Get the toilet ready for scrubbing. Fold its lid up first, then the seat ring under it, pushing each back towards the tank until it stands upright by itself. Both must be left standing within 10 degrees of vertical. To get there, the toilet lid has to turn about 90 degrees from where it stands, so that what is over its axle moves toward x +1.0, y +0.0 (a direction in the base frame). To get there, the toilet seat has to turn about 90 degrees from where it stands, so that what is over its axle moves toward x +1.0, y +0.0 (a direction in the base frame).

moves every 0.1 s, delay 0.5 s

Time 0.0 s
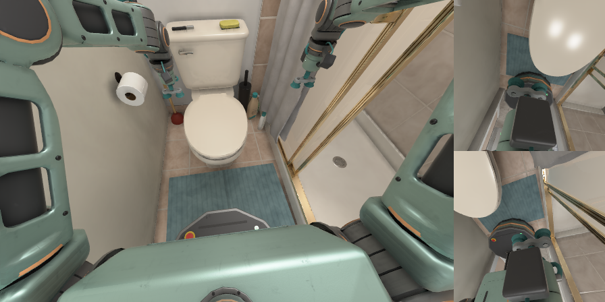C558 R564579369500600500599500512040e563495293 L449594374500600500599500511040e440511299

hold
R497504500503500500500 L505505497500501500500
R493511500508500501500 L513514492500502500500
R489519501513499502500 L520523487500504500500
R485525501516499503500 L526531484500505500500
R483527501518499503500 L528536483500506500500
R482528501520499503500 L529538483500507500500
R482528501520498504500 L527539484500508500500
R482528501520498504500 L526541484500508500500
R482528501520499503500 L524542486500508499500
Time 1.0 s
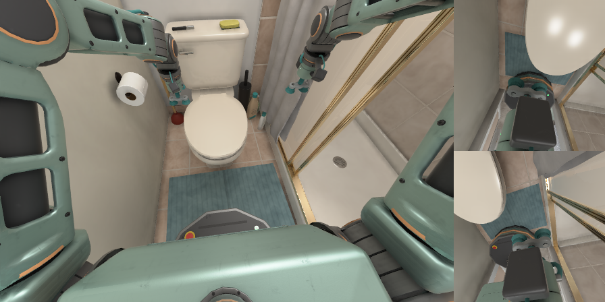C558 R559586369498599517599500513040e564494291 L457603369500600500600500506040e443512299

R483528501520499503500 L521544487500509499500
R483528501519499503500 L517545489500510500500e509525515
R483529501519499504500 L515547491500509500500e503530518
R482529501520499503500 L511547493500506500500e498533519
R482529501520499503500 L508547495500503500460e500535517
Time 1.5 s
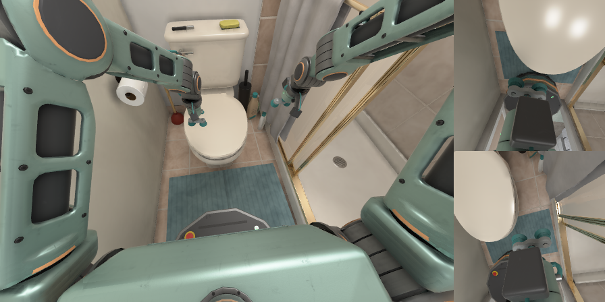C558 R550602370492586550599501515040e563495294 L471625361500600500600500492040e451519304

R485525501517499503500 L504539497
R488520501515499503500 L502529498
R492512500510499502500 L500519500e495517507
R496505500 L500515500e492515507
R499501500501500500500 L500510500
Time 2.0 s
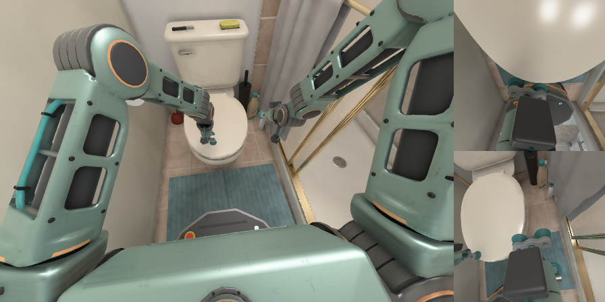C558 R541617371486562577598500518040e556507310 L479650356500600499598500479040e453536313

hold
L500505500
hold
hold
hold
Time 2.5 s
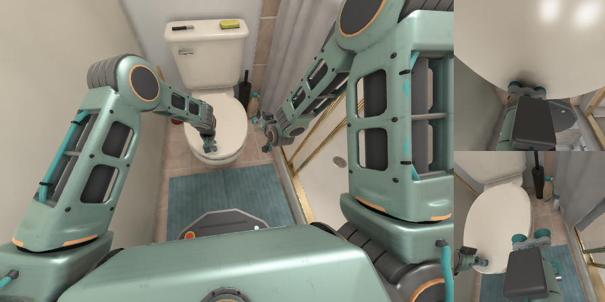C558 R537623371484550585598500519040e552517318 L479660356500600500598500479000e452545317

hold
R500501501
hold
hold
R500500501 L500503500
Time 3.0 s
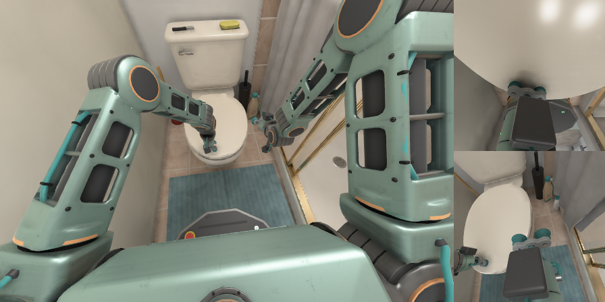C558 R537623371484550585598500519040e552517318 L479660356500600500598500479000e452545317

L500493501498500500500
L500480501495500499500
L500462504492500499500
L500451506489500498500
L499445509488500498500
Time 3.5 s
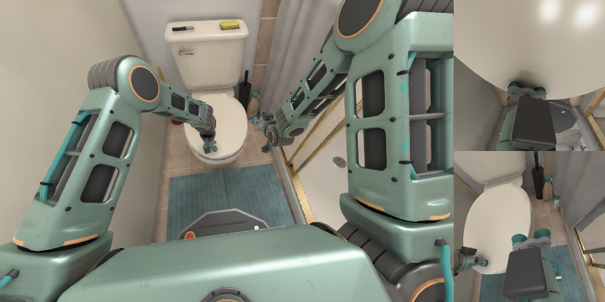C558 R537623371484550585598500519040e552517318 L479660356500600500598500479000e452545317

R498500500 L499443512487500498500
R490501501503498500500 L498443516487500498500
R481502503506496501500 L498445518487500498500
R470502506509494502500 L498449520488500498500
R462500509512492503500 L498452521489500499500
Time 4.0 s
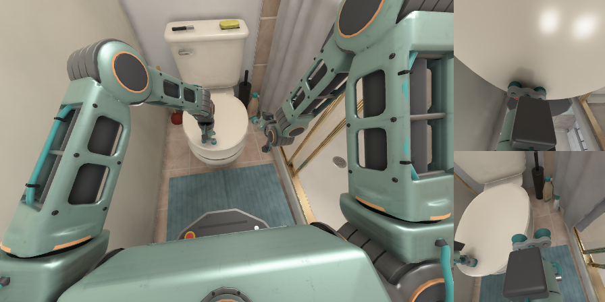C558 R537623371484550585598500519040e552517318 L479642358502598483598494479000e450536314

R459495512513492504500 L498462518491500499500
R461490513512493504500 L498474514495500499500
R470487512509495503500 L499486508498500500500
R480487510506496502500 L499494503
R490492506
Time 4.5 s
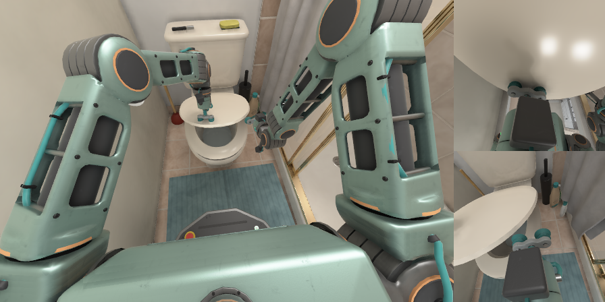C558 R525624374475538589596500527040e546523321 L478614367505591458597486482000e453538314

hold
hold
L500498501
hold
hold
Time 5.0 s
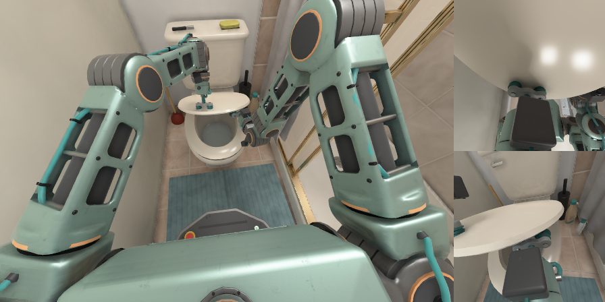C558 R511619380466524591594500535040e538525321 L477608371506588452597484483000e455543316

L500498500501500500530
hold
hold
R500499500 L500499500
hold
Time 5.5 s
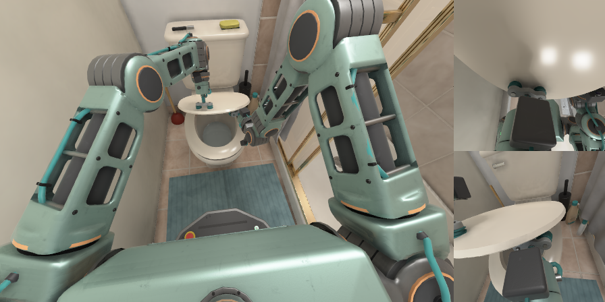C558 R511618380466524591594500535040e538525321 L477608371506588453597484483000e455543316

hold
L500496499502499500500
L500490497506499500500
L501484493510499499500
L502478486514498499500
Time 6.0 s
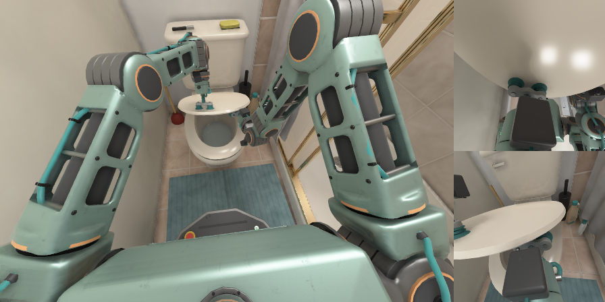C558 R511619380466524591594500535040e538525321 L477607371506588453597485483040e455542315

R499496502 L502475480516498499500
R499489505501500500500 L503475475518498499500
R499482510502501500500 L504476475519498499500
R498475513503501499500 L503477478519498499500
R498470517504502498500 L502478486518498499500
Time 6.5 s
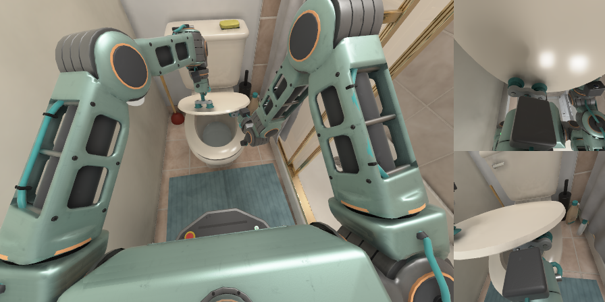C558 R511619380466524591594500535040e538525321 L478601367507594466598486483040e451528309

R497465522505503496500 L500479495518498498500
R496464525505504495500 L499479503518498498500
R496463527506504495500 L498479508518498499500
R496464529506505495500 L496480513519498499500
R496465531506505495500 L495482516519498499500
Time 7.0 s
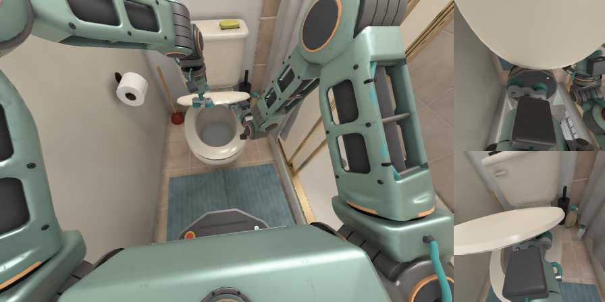C558 R510609385468521592594498533040e543520318 L479589356509600500598491482040e440504291

R497468533506505495500 L494483519518497499500
R499471535506505495500 L494484523519497499500
R504475537506505495500 L493485525519498499500
R509480538505505495500 L493486527519498499500
R513484540505505495500 L492487531519498499500e496504505
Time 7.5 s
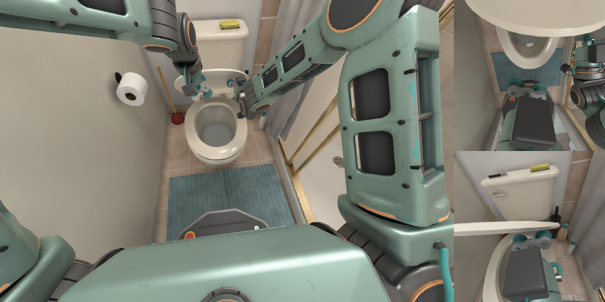C558 R509590401478514596596487524040e545515315 L478578362511593535598494483040e436496281

R515486541505505496500 L492488534519498499500
R516489542505504496500 L491489536519498499500
R517491541505504496500 L491490536519498499500
R516493541504505496500 L491491538519497499500
R515494543504505496500 L490492540519497498500
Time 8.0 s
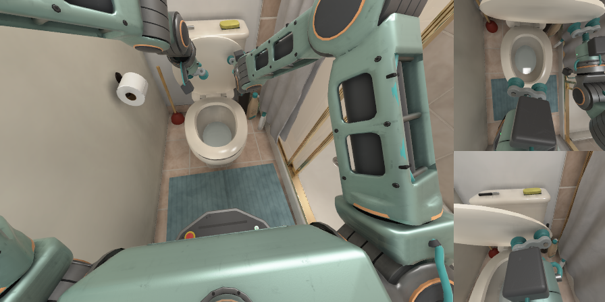C558 R511577421488505599596476513040e542519318 L474570376511575565599498486040e435496280

R513496541505504496500 L490493542520498499500
R511496539504504497500 L491494543520498499500
R506497533503502499500 L491494544519498499500
R503497525502501500500 L491494545519498499500
R501498517 L492495545519498499500
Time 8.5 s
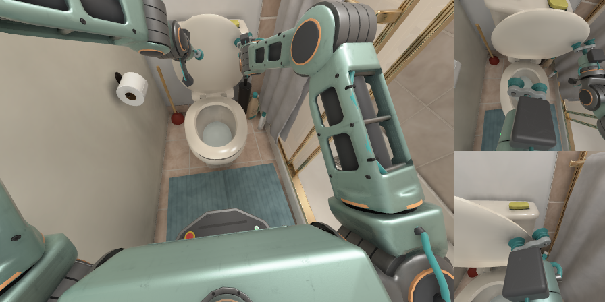C558 R520572444496497600595468503040e541533326 L469564396509549587600499490040e435501288

R500499511501500500500 L492496544519498499500
R500499507 L493497545517498499500
L494497547512498499500
R500500500 L494497546507499500500
L496498541
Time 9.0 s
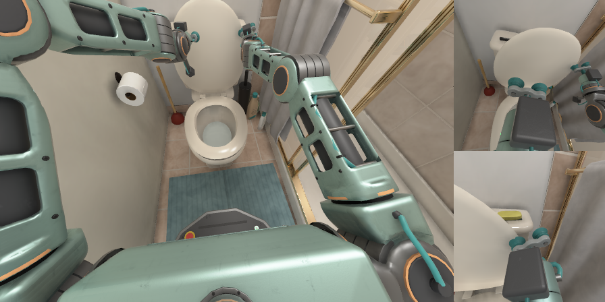C558 R523570459500493600594466497040e540553333 L464561420506516599600500494040e438515302

L498499531
L499500520
L500500511
L500500506501500500500
L500500504
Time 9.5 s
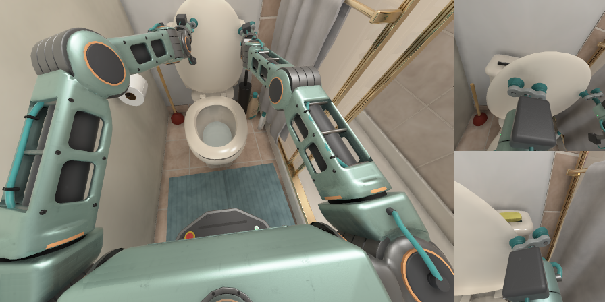C558 R523570461500492600594466497040e540557333 L461558444503497600600500497040e443540316

L500500503
L500500502
hold
hold
hold
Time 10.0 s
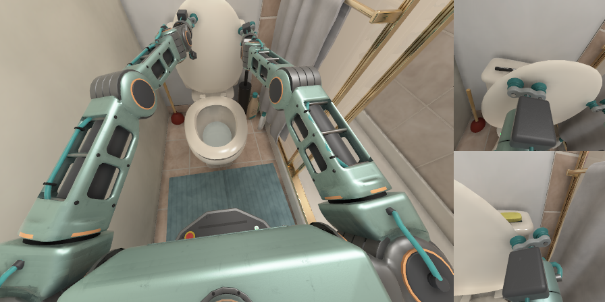C558 R523570461500492600594466497040e539557333 L460558450503496600600500497040e446554320

hold
hold
hold
R500499499
hold
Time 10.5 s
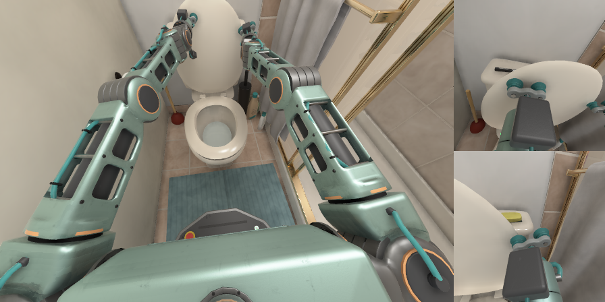C558 R523570461500492600594466497040e539557334 L460558451503496600600500497040e447557321

hold
hold
R510496502
R519493503
R515494503
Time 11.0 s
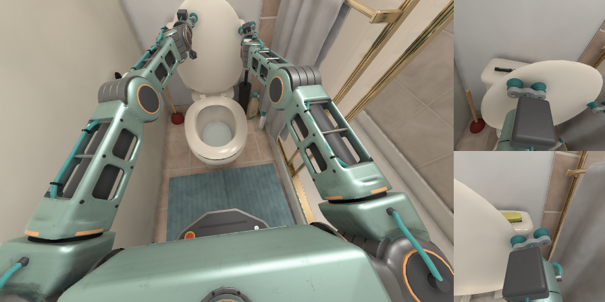C558 R523570461500492600594466497040e539557333 L460558451503496600600500497040e447557321

R504498503
R497501503 L500500500
R494502501
R493502500
R494501500
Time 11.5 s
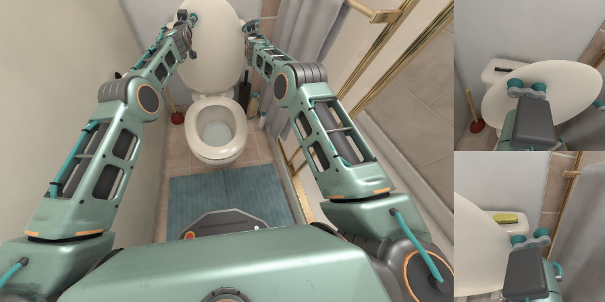C558 R528568462500492600594466497040e542555334 L460558451503496600600500497040e447557321

R495501502
R497500504
R496496504
R495492502
R492488499
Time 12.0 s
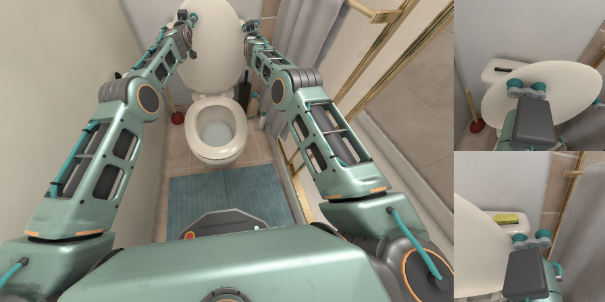C558 R526569463500492600594466497040e541559334 L460558451503496600600500497040e447557321

R490486497e492506499
R490487497
R492490498
R494492498
hold
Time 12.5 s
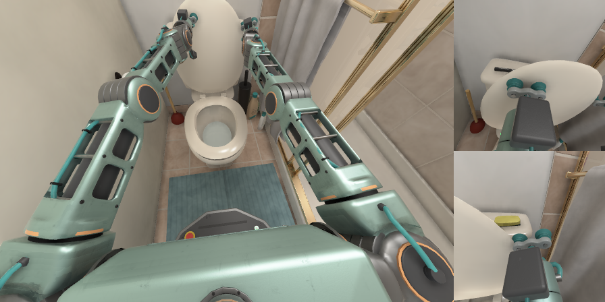C558 R524566464500492600594466497040e539569334 L460558451503496600600500497040e447557320

hold
R499500500
R500500500e502494500
R507498500e507476500
R513498499e511466499
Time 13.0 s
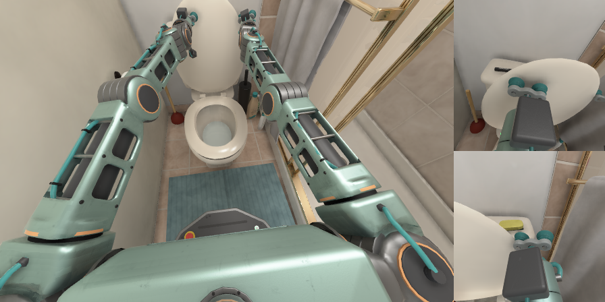C558 R521561463500492600594466497040e537568334 L460557451503496600600500497040e447556321

R516503497e511469497
R513511494
R508514494 L500500500
R505512496 L499500500
R501508498
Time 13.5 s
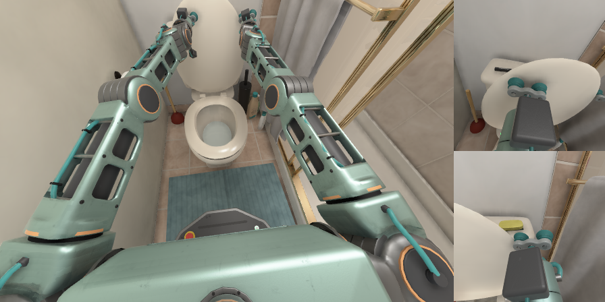C558 R523560463500492600594466497040e540559334 L460557451503496600600500497040e447556320

R497504499
R495502500
R495501501
hold
hold
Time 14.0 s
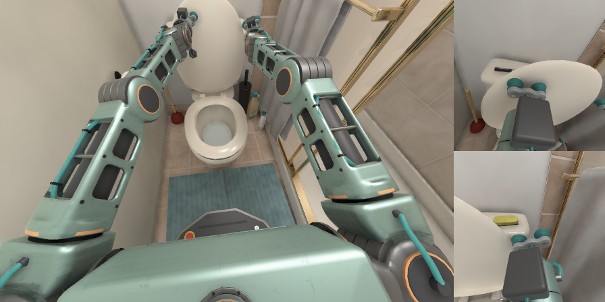C558 R527566461500492600594466497040e542552333 L460557451503496600600500497040e447557320

hold
L501500500
hold
R499500501
R499501503
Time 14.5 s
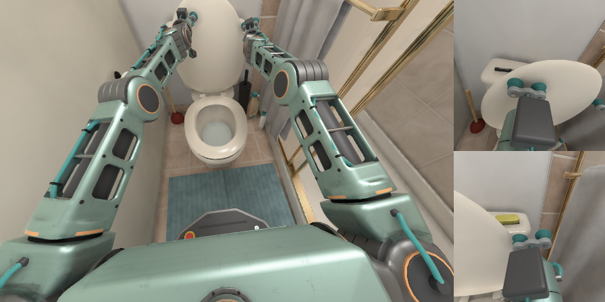C558 R525566461500492600594466497040e541554333 L460557451503496600600500497040e447556321

R498501504
R498501506
R497500506
R497500504
R496500501
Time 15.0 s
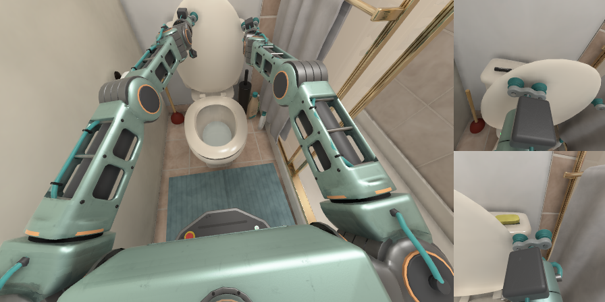C558 R525567461500492600594466497040e541555334 L460557451503496600600500497040e447557321

R495500500
R494499499500499500500
R493498499 L499500500
R496495498
R498499499
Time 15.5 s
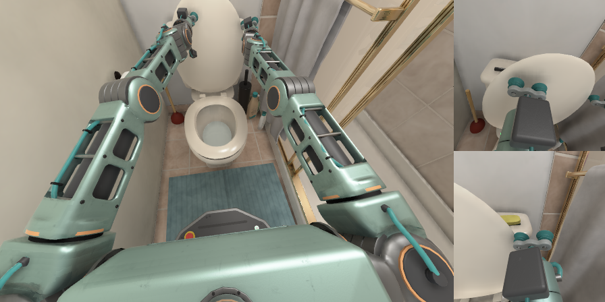C558 R524567464500492600594466497040e539565334 L460557451503496600600500497040e447557320

hold
hold
hold
R500501500 L500501500
R500507500e500508500 L500508500e499507500
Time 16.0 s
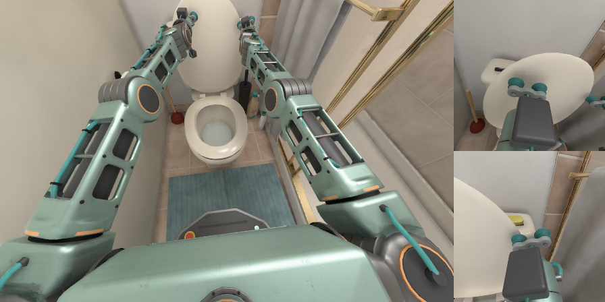C558 R521566463499492600594466498040e538565334 L460557451503496600600500497040e447557321

R500516500e500514500 L500516500e499513500
R500523500e500519500 L499523500e499518500
R500523500e500520500 L500522500e500519500
R500520500e500519500 L500520500e500519500
R500516499e500517500 L500517499e500517500
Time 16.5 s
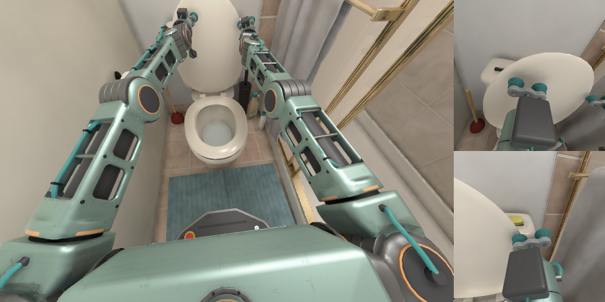C558 R521567463499492600594466498040e538566334 L460558451503496600600500497040e447557321

R500517500e500518500 L500518499e500518500
R500519500e500521500 L500519500e500521500
R501519500e500519500 L500519500e500520500
R500519499e500520500 L500519500e500520500
R499516499e500519500 L500516500e500520500
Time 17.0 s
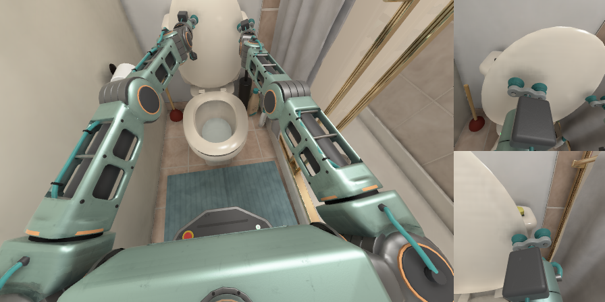C558 R521568463499492600594466498040e538566334 L460559451503496600600500497040e447557321

R500510500e500515500 L500510500e501516500
Re500506500
hold
hold
hold
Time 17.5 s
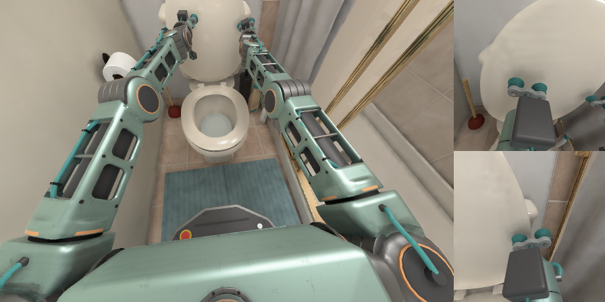C558 R521567463499492600594466498040e538566334 L460559451503496600600500497040e447557320

hold
R500500499 L501503494499500500500
R500501498 L503506487497501500500
R500500497 L504508478495501501500
R501500497499500500500 L506513469492500501500
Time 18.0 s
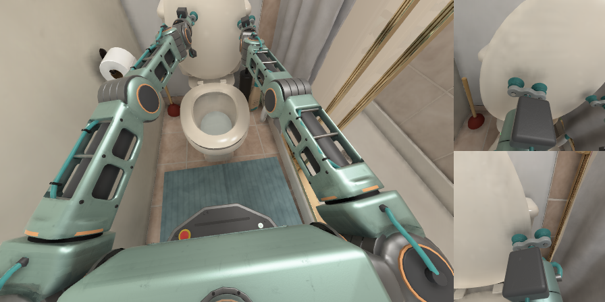C558 R522566463499492600594466498040e538565334 L460557451503496600600500497040e447556320

R502503493498500501500 L508518460490501501500
R503504488498500501500 L509521453489501501500
R503506481497500501500 L509523451487501501500
R504509476495499502500e511456490 L511525451486501502500
R505510470494499503500e512456488 L510525452485501502500
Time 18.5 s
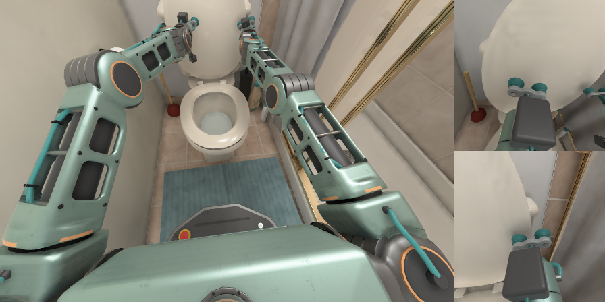C558 R522566462499493600594466498040e538560334 L462561442504503600600501496040e443538315

R506513466493499503500 L511526452484501502500
R507515462492499503500 L510528452484501502500
R507516459491499504500 L510529452483501502500
R507516459491499504500 L509530454482501502500
R507516459491499504500 L510530455481502502500
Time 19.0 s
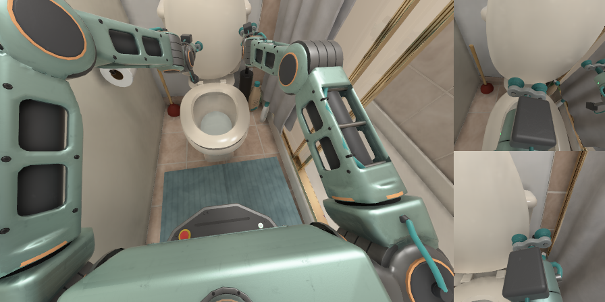C558 R523571451498499600595469501040e542539329 L467574416506526596600502493040e440517304

R507517459491498504500 L509531457480502502500
R508517459491498504500 L508530460479501503500
R507517459492499504500 L507529465480501503500
R507516458492499504500 L508530468480502502500
R507516459491499503500 L506529471479502502500
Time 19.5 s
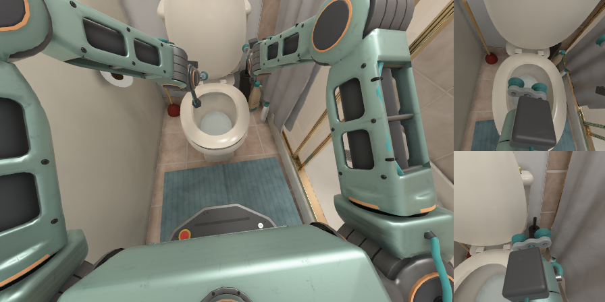C558 R527579429496514599597476508040e548521320 L472590390507554584599503490040e441508296

R507517460491499503500 L505527474480501503500
R507517460492499504500 L505526478480501503500
R507516459492498504500 L505525481480502502500
R508516459491498503500 L504524483480502502500
R508517459491499504500 L503523485480502502500
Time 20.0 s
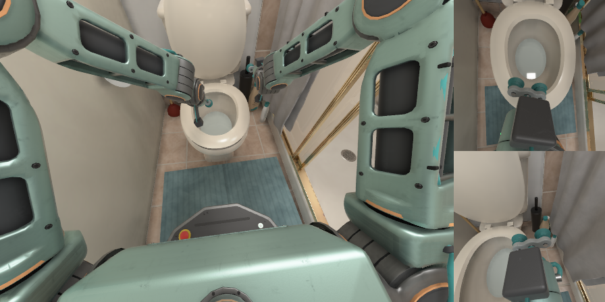C558 R531588407491528596598484513040e556510312 L476606371506581559599503485040e442508295

R507517460491499504500 L502523488481502502500
R507516461492499503500 L502524490481502502500
R506513468493499503500 L502527491484501502500
R504510477495499502500 L501530492487501502460
R502506488497499501500 L501530494
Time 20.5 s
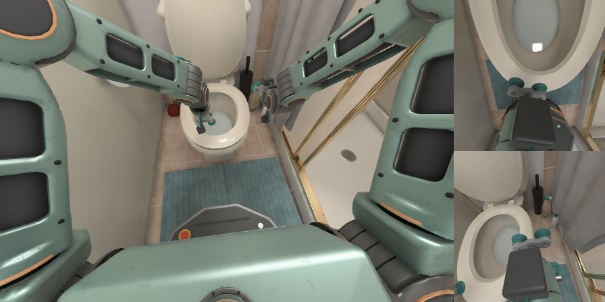C558 R535596384487541590598494518040e563504306 L478619361503597526598502481040e444514301

L501527497498500500500
L500522499
L499517500
R500500500 L500509500
hold
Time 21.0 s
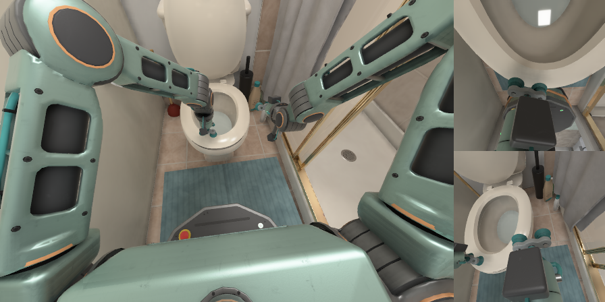C558 R537603369483550585598500520040e569502304 L479634356500600500598500479040e448526309

hold
hold
hold
hold
hold
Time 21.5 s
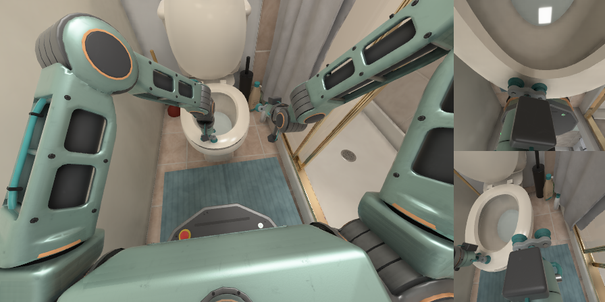C558 R537603369483550585598500520040e569503304 L479640357500600500598500479000e449530312

R500501501
hold
hold
hold
L500495500498500500500
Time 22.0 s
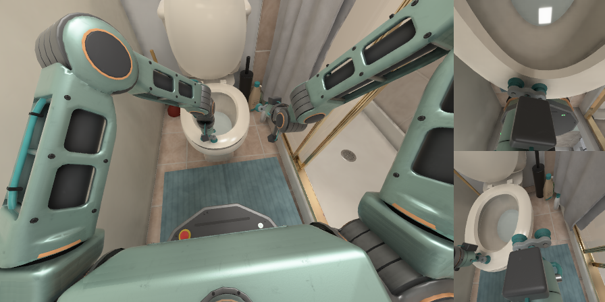C558 R537603369483550585598500520040e569503304 L479640357500600500598500479000e449530312

L500483500496500499500
L500466501492500499500
L500454503489500499500
L499448506488500498500
R499500500 L499445509488500498500
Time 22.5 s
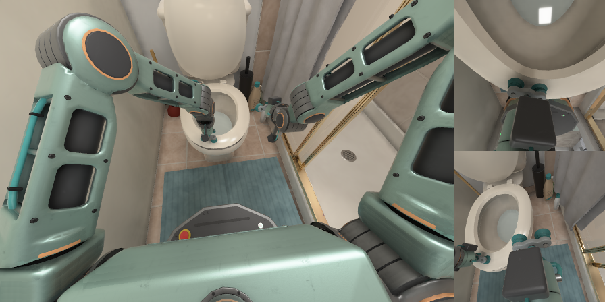C558 R537603369483550585598500520040e569503304 L479640356500600500598500479000e449530311

R494501501504499501500 L498446512488500498500
R486503502508497502500 L498447514488500498500
R473504504511494503500 L498450516489500498500
R462503506512492503500 L498456516490500499500
R458500509513492503500 L498466513493500499500
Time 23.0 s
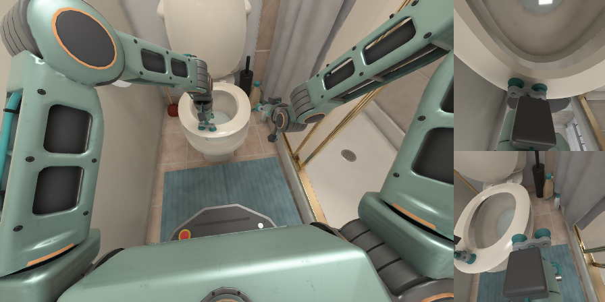C558 R537603369483550585598500520040e569503304 L479617358502598479598493480000e448523307

R459496511513492504500 L498475510496500499500
R466492510510494504500 L499486505498500500500
R476489509507496503500
R488492505
R496497501
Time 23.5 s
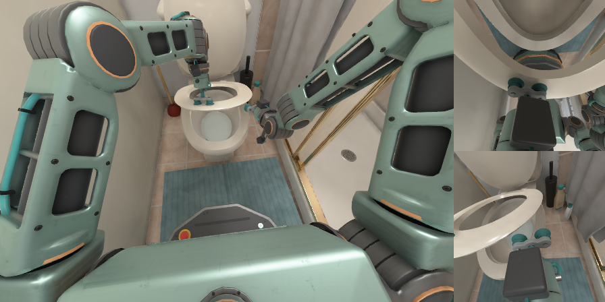C558 R522604372471532590595500530040e562511313 L478593366505591458597486482000e454527309

hold
hold
hold
hold
R500498499
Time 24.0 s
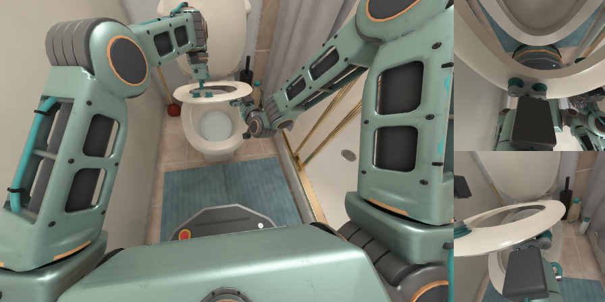C558 R511601376465521591593500536040e558514316 L478590367505589455597486482000e455530310

hold
hold
hold
L500499499501500500530
hold
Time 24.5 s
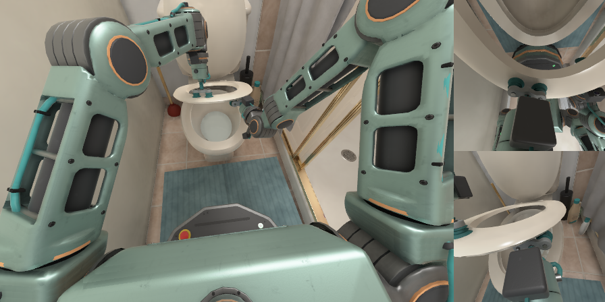C558 R511601376464521591593500536040e557514316 L478590367505589455597486482000e455530310

hold
hold
R499498500 L499501500
hold
L500497499502500500500
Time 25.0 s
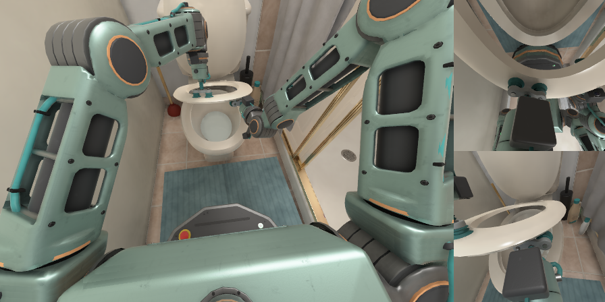C558 R511601376464521591593500536040e558514316 L478590367505589456597486482040e455529310

L501491497506499499500
L501484492510499499500
R500499499501500499500 L501478485514498499500
R500495501 L502476479517498499500
R499487504502500500500 L503476475519498499500
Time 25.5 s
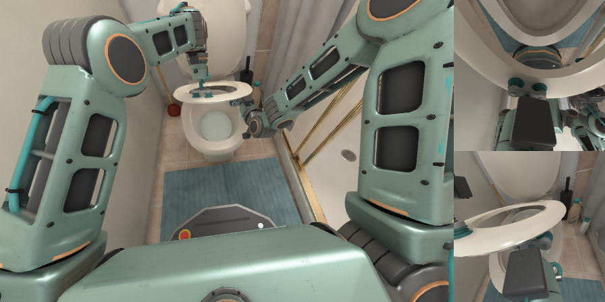C558 R511601376464521591593501536040e558514316 L478590367505590457597486482040e454528309

R499478508 L504477474519498499500
R498470511503501500500 L503478477519498498500e473469464
R498463515503502500500 L502478485519498498500e476477469
R497459517503504499500 L500478494518498499500
R497456521502507498500 L499478502518498499500
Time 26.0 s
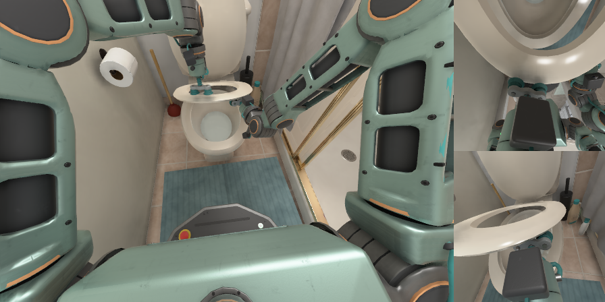C558 R511599377464520591593500536040e558513315 L479579359508598483598489482040e445507294

R497456524502508498500 L498478508519498498500
R497457527502508498500 L497479512519498498500
R496459530502507498500 L496480515519498499500
R497463534502507499500 L494480519519498499500
R500469539502507499500 L493481522519498499500
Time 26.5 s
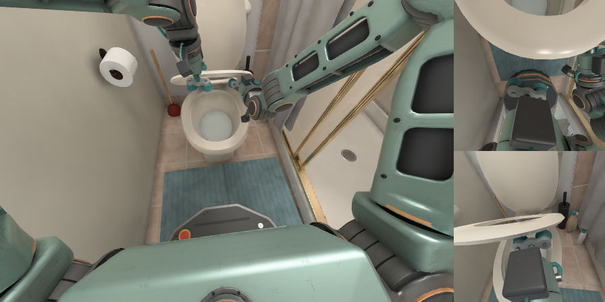C558 R510580385470516594595498531040e561505307 L480567353510598518598493482040e435494278

R505480543502507498500 L493482525519497499500
R510492547502507499500 L493483528519497498500
R514502548502506500500 L492484532519498498500
R516509548502504500500 L491485534519498499500
R517513547502503500500 L491485536519498499500
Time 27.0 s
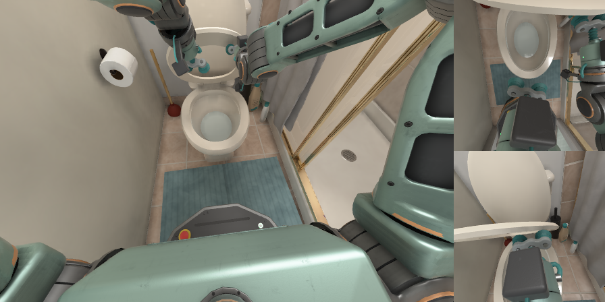C558 R509559403483513598598496517040e556503305 L477557362511585551599497484040e432491270

R517516545503501501500 L491486537519498499500
R517519543503500501500 L490487539520498499500
R518522543503501501500 L491488541520498499500
R518523542503501501500 L491489542519498498500
R517524542504500501500 L490489544519497498500
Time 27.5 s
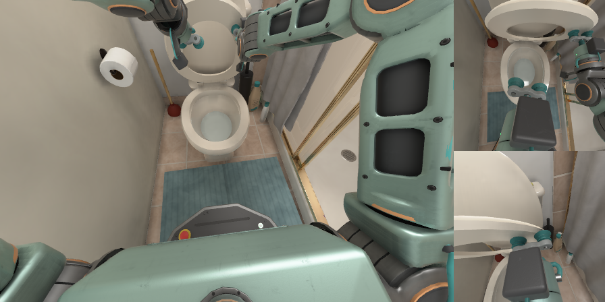C558 R516560428493510599600495507040e552515317 L473548379510562578599499488040e432492273

R514520538504501501500 L490490544520497499500
R510515532503501501500 L491491545520498499500
R505508523503500501500 L491492545520498499500
R502502515 L492493545519498499500
R501500508 L493494546517498499500
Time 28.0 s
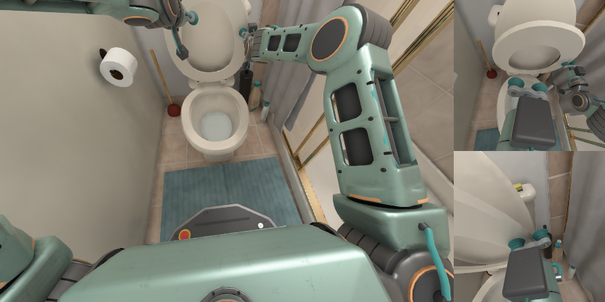C558 R525571451494504600600496506040e551537330 L468541401508531595600500492040e433498284

R500500504500501500500 L493494548513499499500
L495495546509500500500
L496496542
L497498533
L498499523
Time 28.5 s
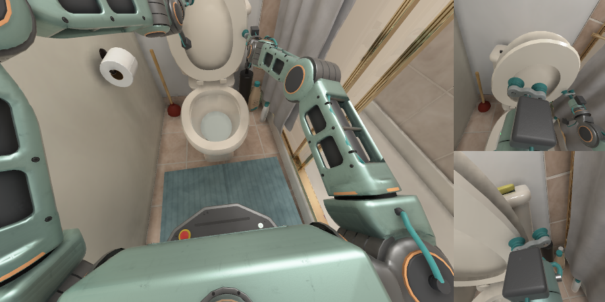C558 R528575462495500600600497505040e548555335 L463536425504498600600500496040e437514301

L500500513
L500500507
L500500504
L500500503
L500500503
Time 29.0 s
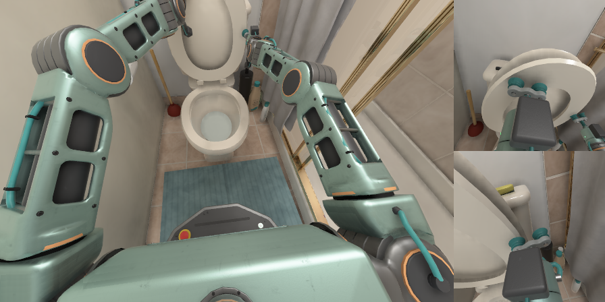C558 R528575462496500600600497504040e548556335 L461534445504490599600500496040e444538315

hold
hold
hold
R512499501
R522499502
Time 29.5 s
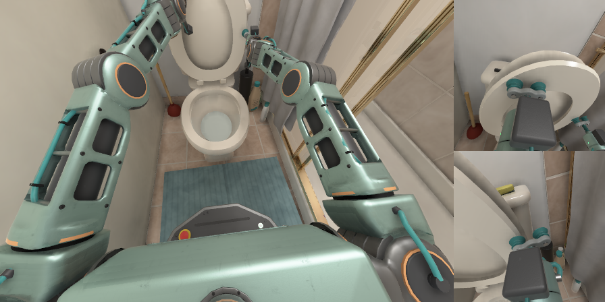C558 R528575462496500600600497504040e547556335 L461534448504490599600500496040e446545318

R519499501
hold
R498499500
R495499500
R495500500
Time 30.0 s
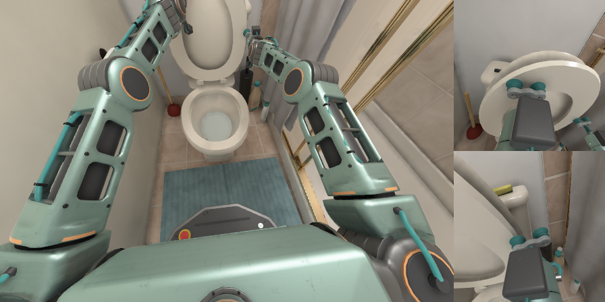C558 R532575462496500600600497504040e550555335 L461534448504490599600500496040e447546318

R494500501
R495500505
R495500507
R496500507
R497500506 L500500500
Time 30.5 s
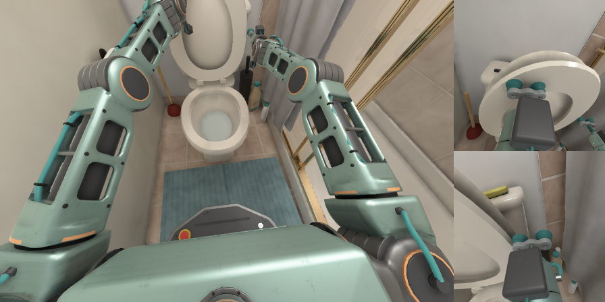C558 R533575462496500600600497504040e551555335 L461534448504490599600500496040e446546318

hold
R497500501
hold
hold
hold
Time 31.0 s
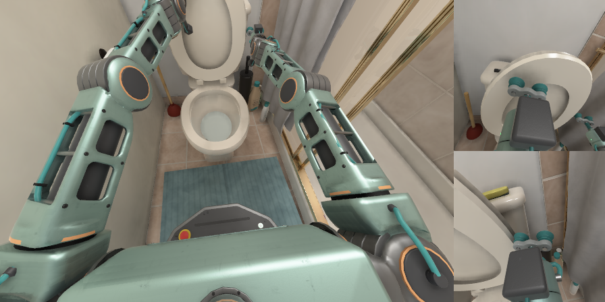C558 R532575466496501600600497504040e547565336 L461534448504490599600500496040e446546318

R497503500
R497506500
R497508500
R497508500
R497506500
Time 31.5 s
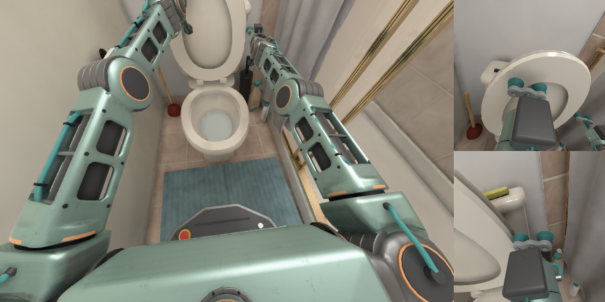C558 R532575466496500600600497504040e547567336 L461534448504490599600500496040e446546318

hold
hold
R497506500
R497509500
R497511500
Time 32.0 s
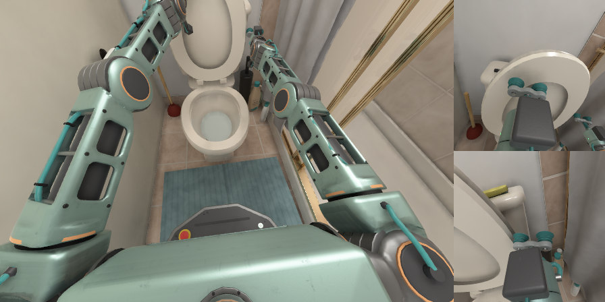C558 R532577466496500600600498504040e546570336 L461534448504490599600500496040e447546318

R497508499
R498506499
hold
hold
hold
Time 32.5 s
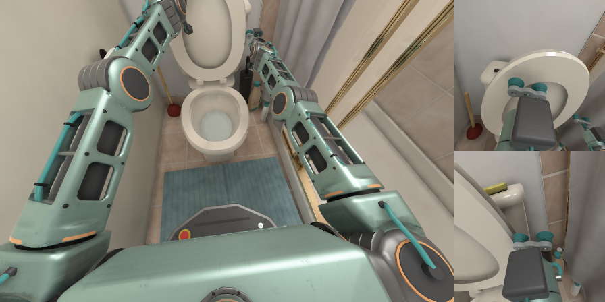C558 R532579466496500600600498504040e546573336 L461534448504490599600500496040e447546318

R498497500 L499500500
R497492500
R490480499e491502499 Le499500500
R483468498e489494498
R480467496e487489498
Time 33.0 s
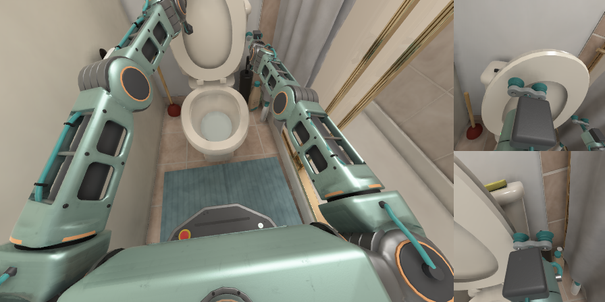C558 R532580466496500600600497504040e546572336 L461534448504490599600500496040e447546318

R490481497e492494498 L500499499
hold
R500500500500500500500 L501501500
hold
hold
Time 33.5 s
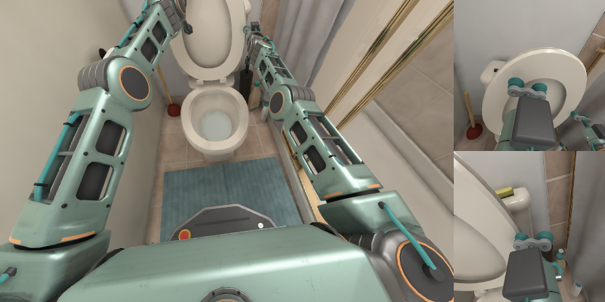C558 R527569465495500600600497505040e542569335 L461534448504490599600500496040e446546318

hold
hold
R510514502e511495502
R519526503 L500500500
R519525503
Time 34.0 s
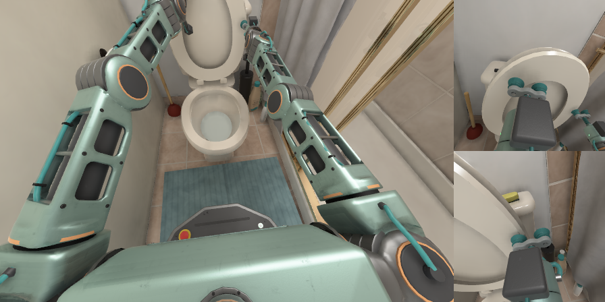C558 R526568465496500600600497504040e541570335 L461534448504490599600500496040e446545318

R512517502
R507508501
R504505500
hold
hold
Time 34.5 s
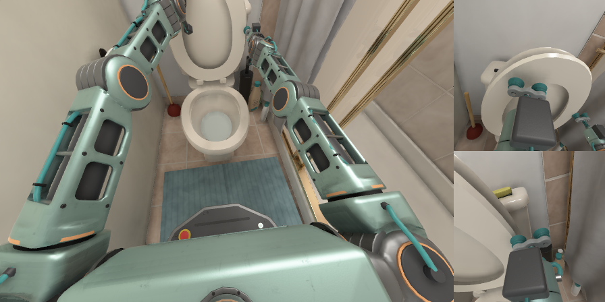C558 R531576466496501600600497504040e546570336 L461534448504490599600500496040e446546318

hold
hold
R493497499
R486491498
R475475496
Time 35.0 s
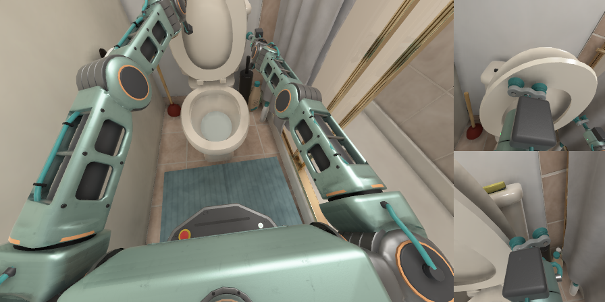C558 R534579466495500600600497505040e548571336 L461534448504490599600500496040e446546318

R470463495e478495496
R479471495e484494497
R493491498e493498499
R501499500e497504500
Re498506500 L501499500
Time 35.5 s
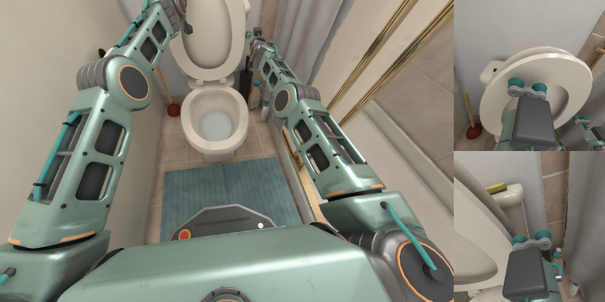C558 R529575465495501600600497505040e545569335 L461534448504490599600500496040e446546318

L499500500
hold
R501500500
hold
hold
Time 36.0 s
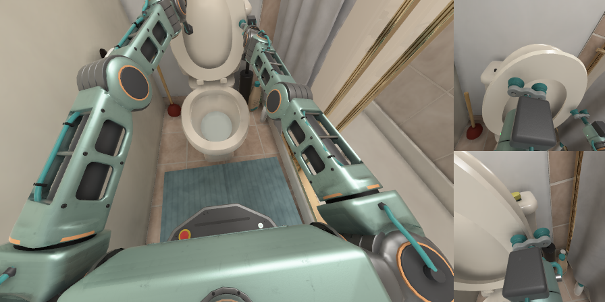C558 R524568465496501600600497504040e540569335 L461534448504490599600500496040e446546318

R513514502e512492503
R524527504e519498504 Le501500500
R524527505
R515518502
R507511500 L500501500
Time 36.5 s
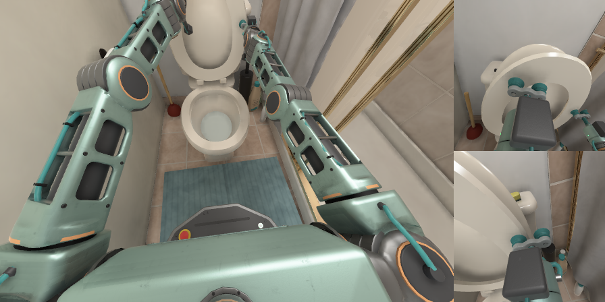C558 R524568465496500600600497504040e540570335 L461534448504490599600500496040e446546318

R504504500
R501501500
hold
hold
hold
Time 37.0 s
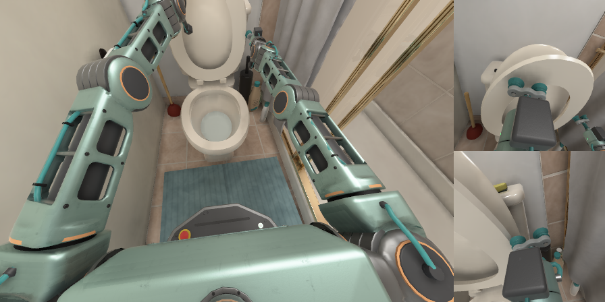C558 R533578466496500600600497504040e547571336 L460534448504490599600500496040e447546318

R493496499
R486491498
R477477496
R472465495
R481473496
L501501500
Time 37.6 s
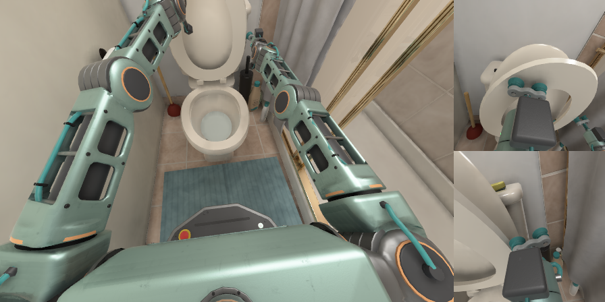C558 R534579466496501600600497504040e547571336 L461534448504490599600500496040e447546318

R501500500 L503502501
hold
L500499499
R500500500
hold
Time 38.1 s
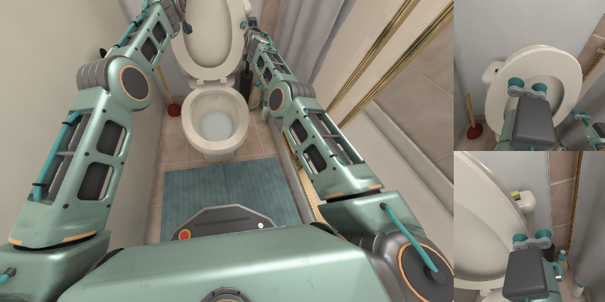C558 R524568465495501600600497505040e542567335 L460534448504490599600500496040e447546318

L500500500
hold
R500500499 L500500499
R501500496 L500500497
R502499491 L500499492
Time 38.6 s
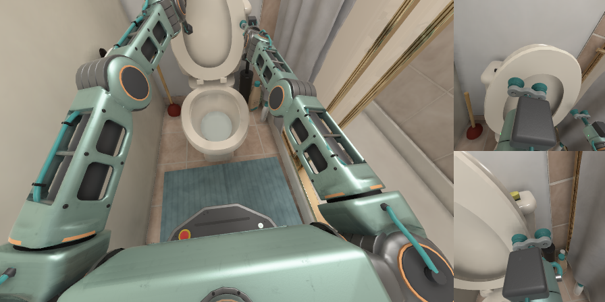C558 R525568465496500600600497504040e542566335 L461534448504490599600500496040e446545318

R503499485 L499498487
R503499479 L499499482e486465486
R503499473 L500499477e485464484
R504500467 L499499472
R505500462 L499499468
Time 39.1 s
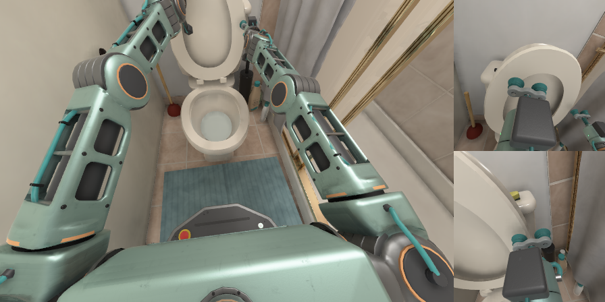C558 R525568464496500600600497504040e544557334 L461534447504490599600500496040e445541316

R505500460 L500500466
R505500462 L500500467
R504500469 L499500473
R502500478 L500500481
R502500488 L500500490
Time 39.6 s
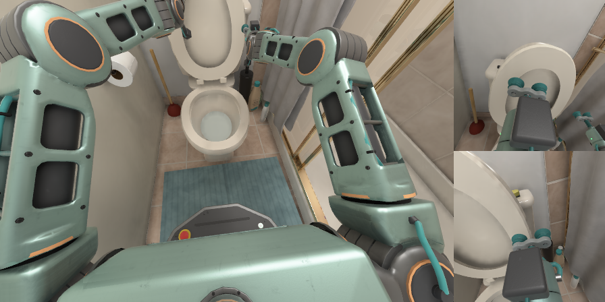C558 R527568450495500600600497505040e552533328 L460534435504490599600500496040e438521306

L500500496
R500500499
hold
R500500500
hold
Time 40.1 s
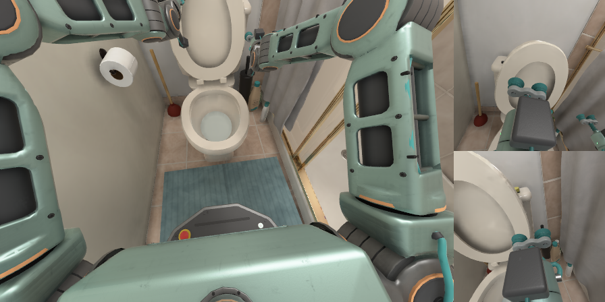C558 R529568433495500600600497505040e556521321 L460534420504490599600500496040e434511298

hold
R500501501
hold
hold
hold
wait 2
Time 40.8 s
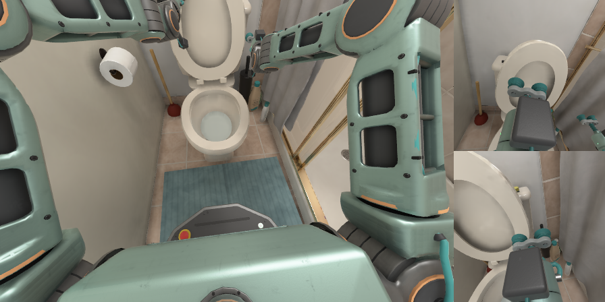C558 R529568433495500600600497505040e556521321 L460534420504490599600500496040e434510298

hold
hold
hold
hold
hold
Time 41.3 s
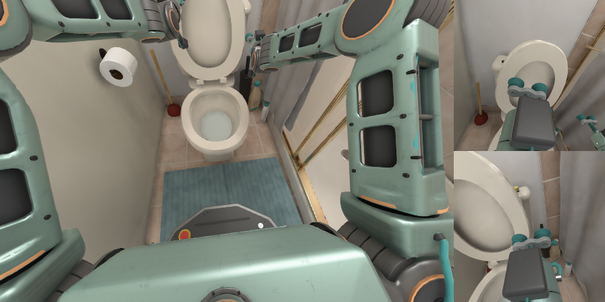C558 R529568433495500600600497505040e556521321 L460534420504490599600500496040e434510298

hold
hold
hold
hold
hold
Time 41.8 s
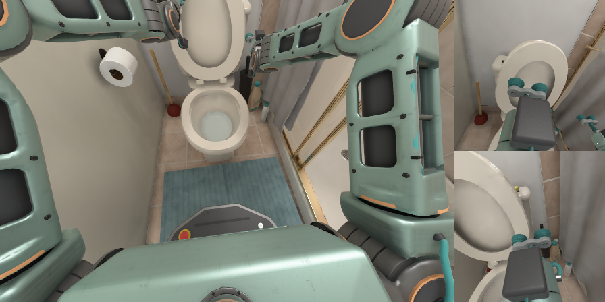C558 R529568433495500600600497505040e556521321 L460534420504490599600500496040e434510298

done
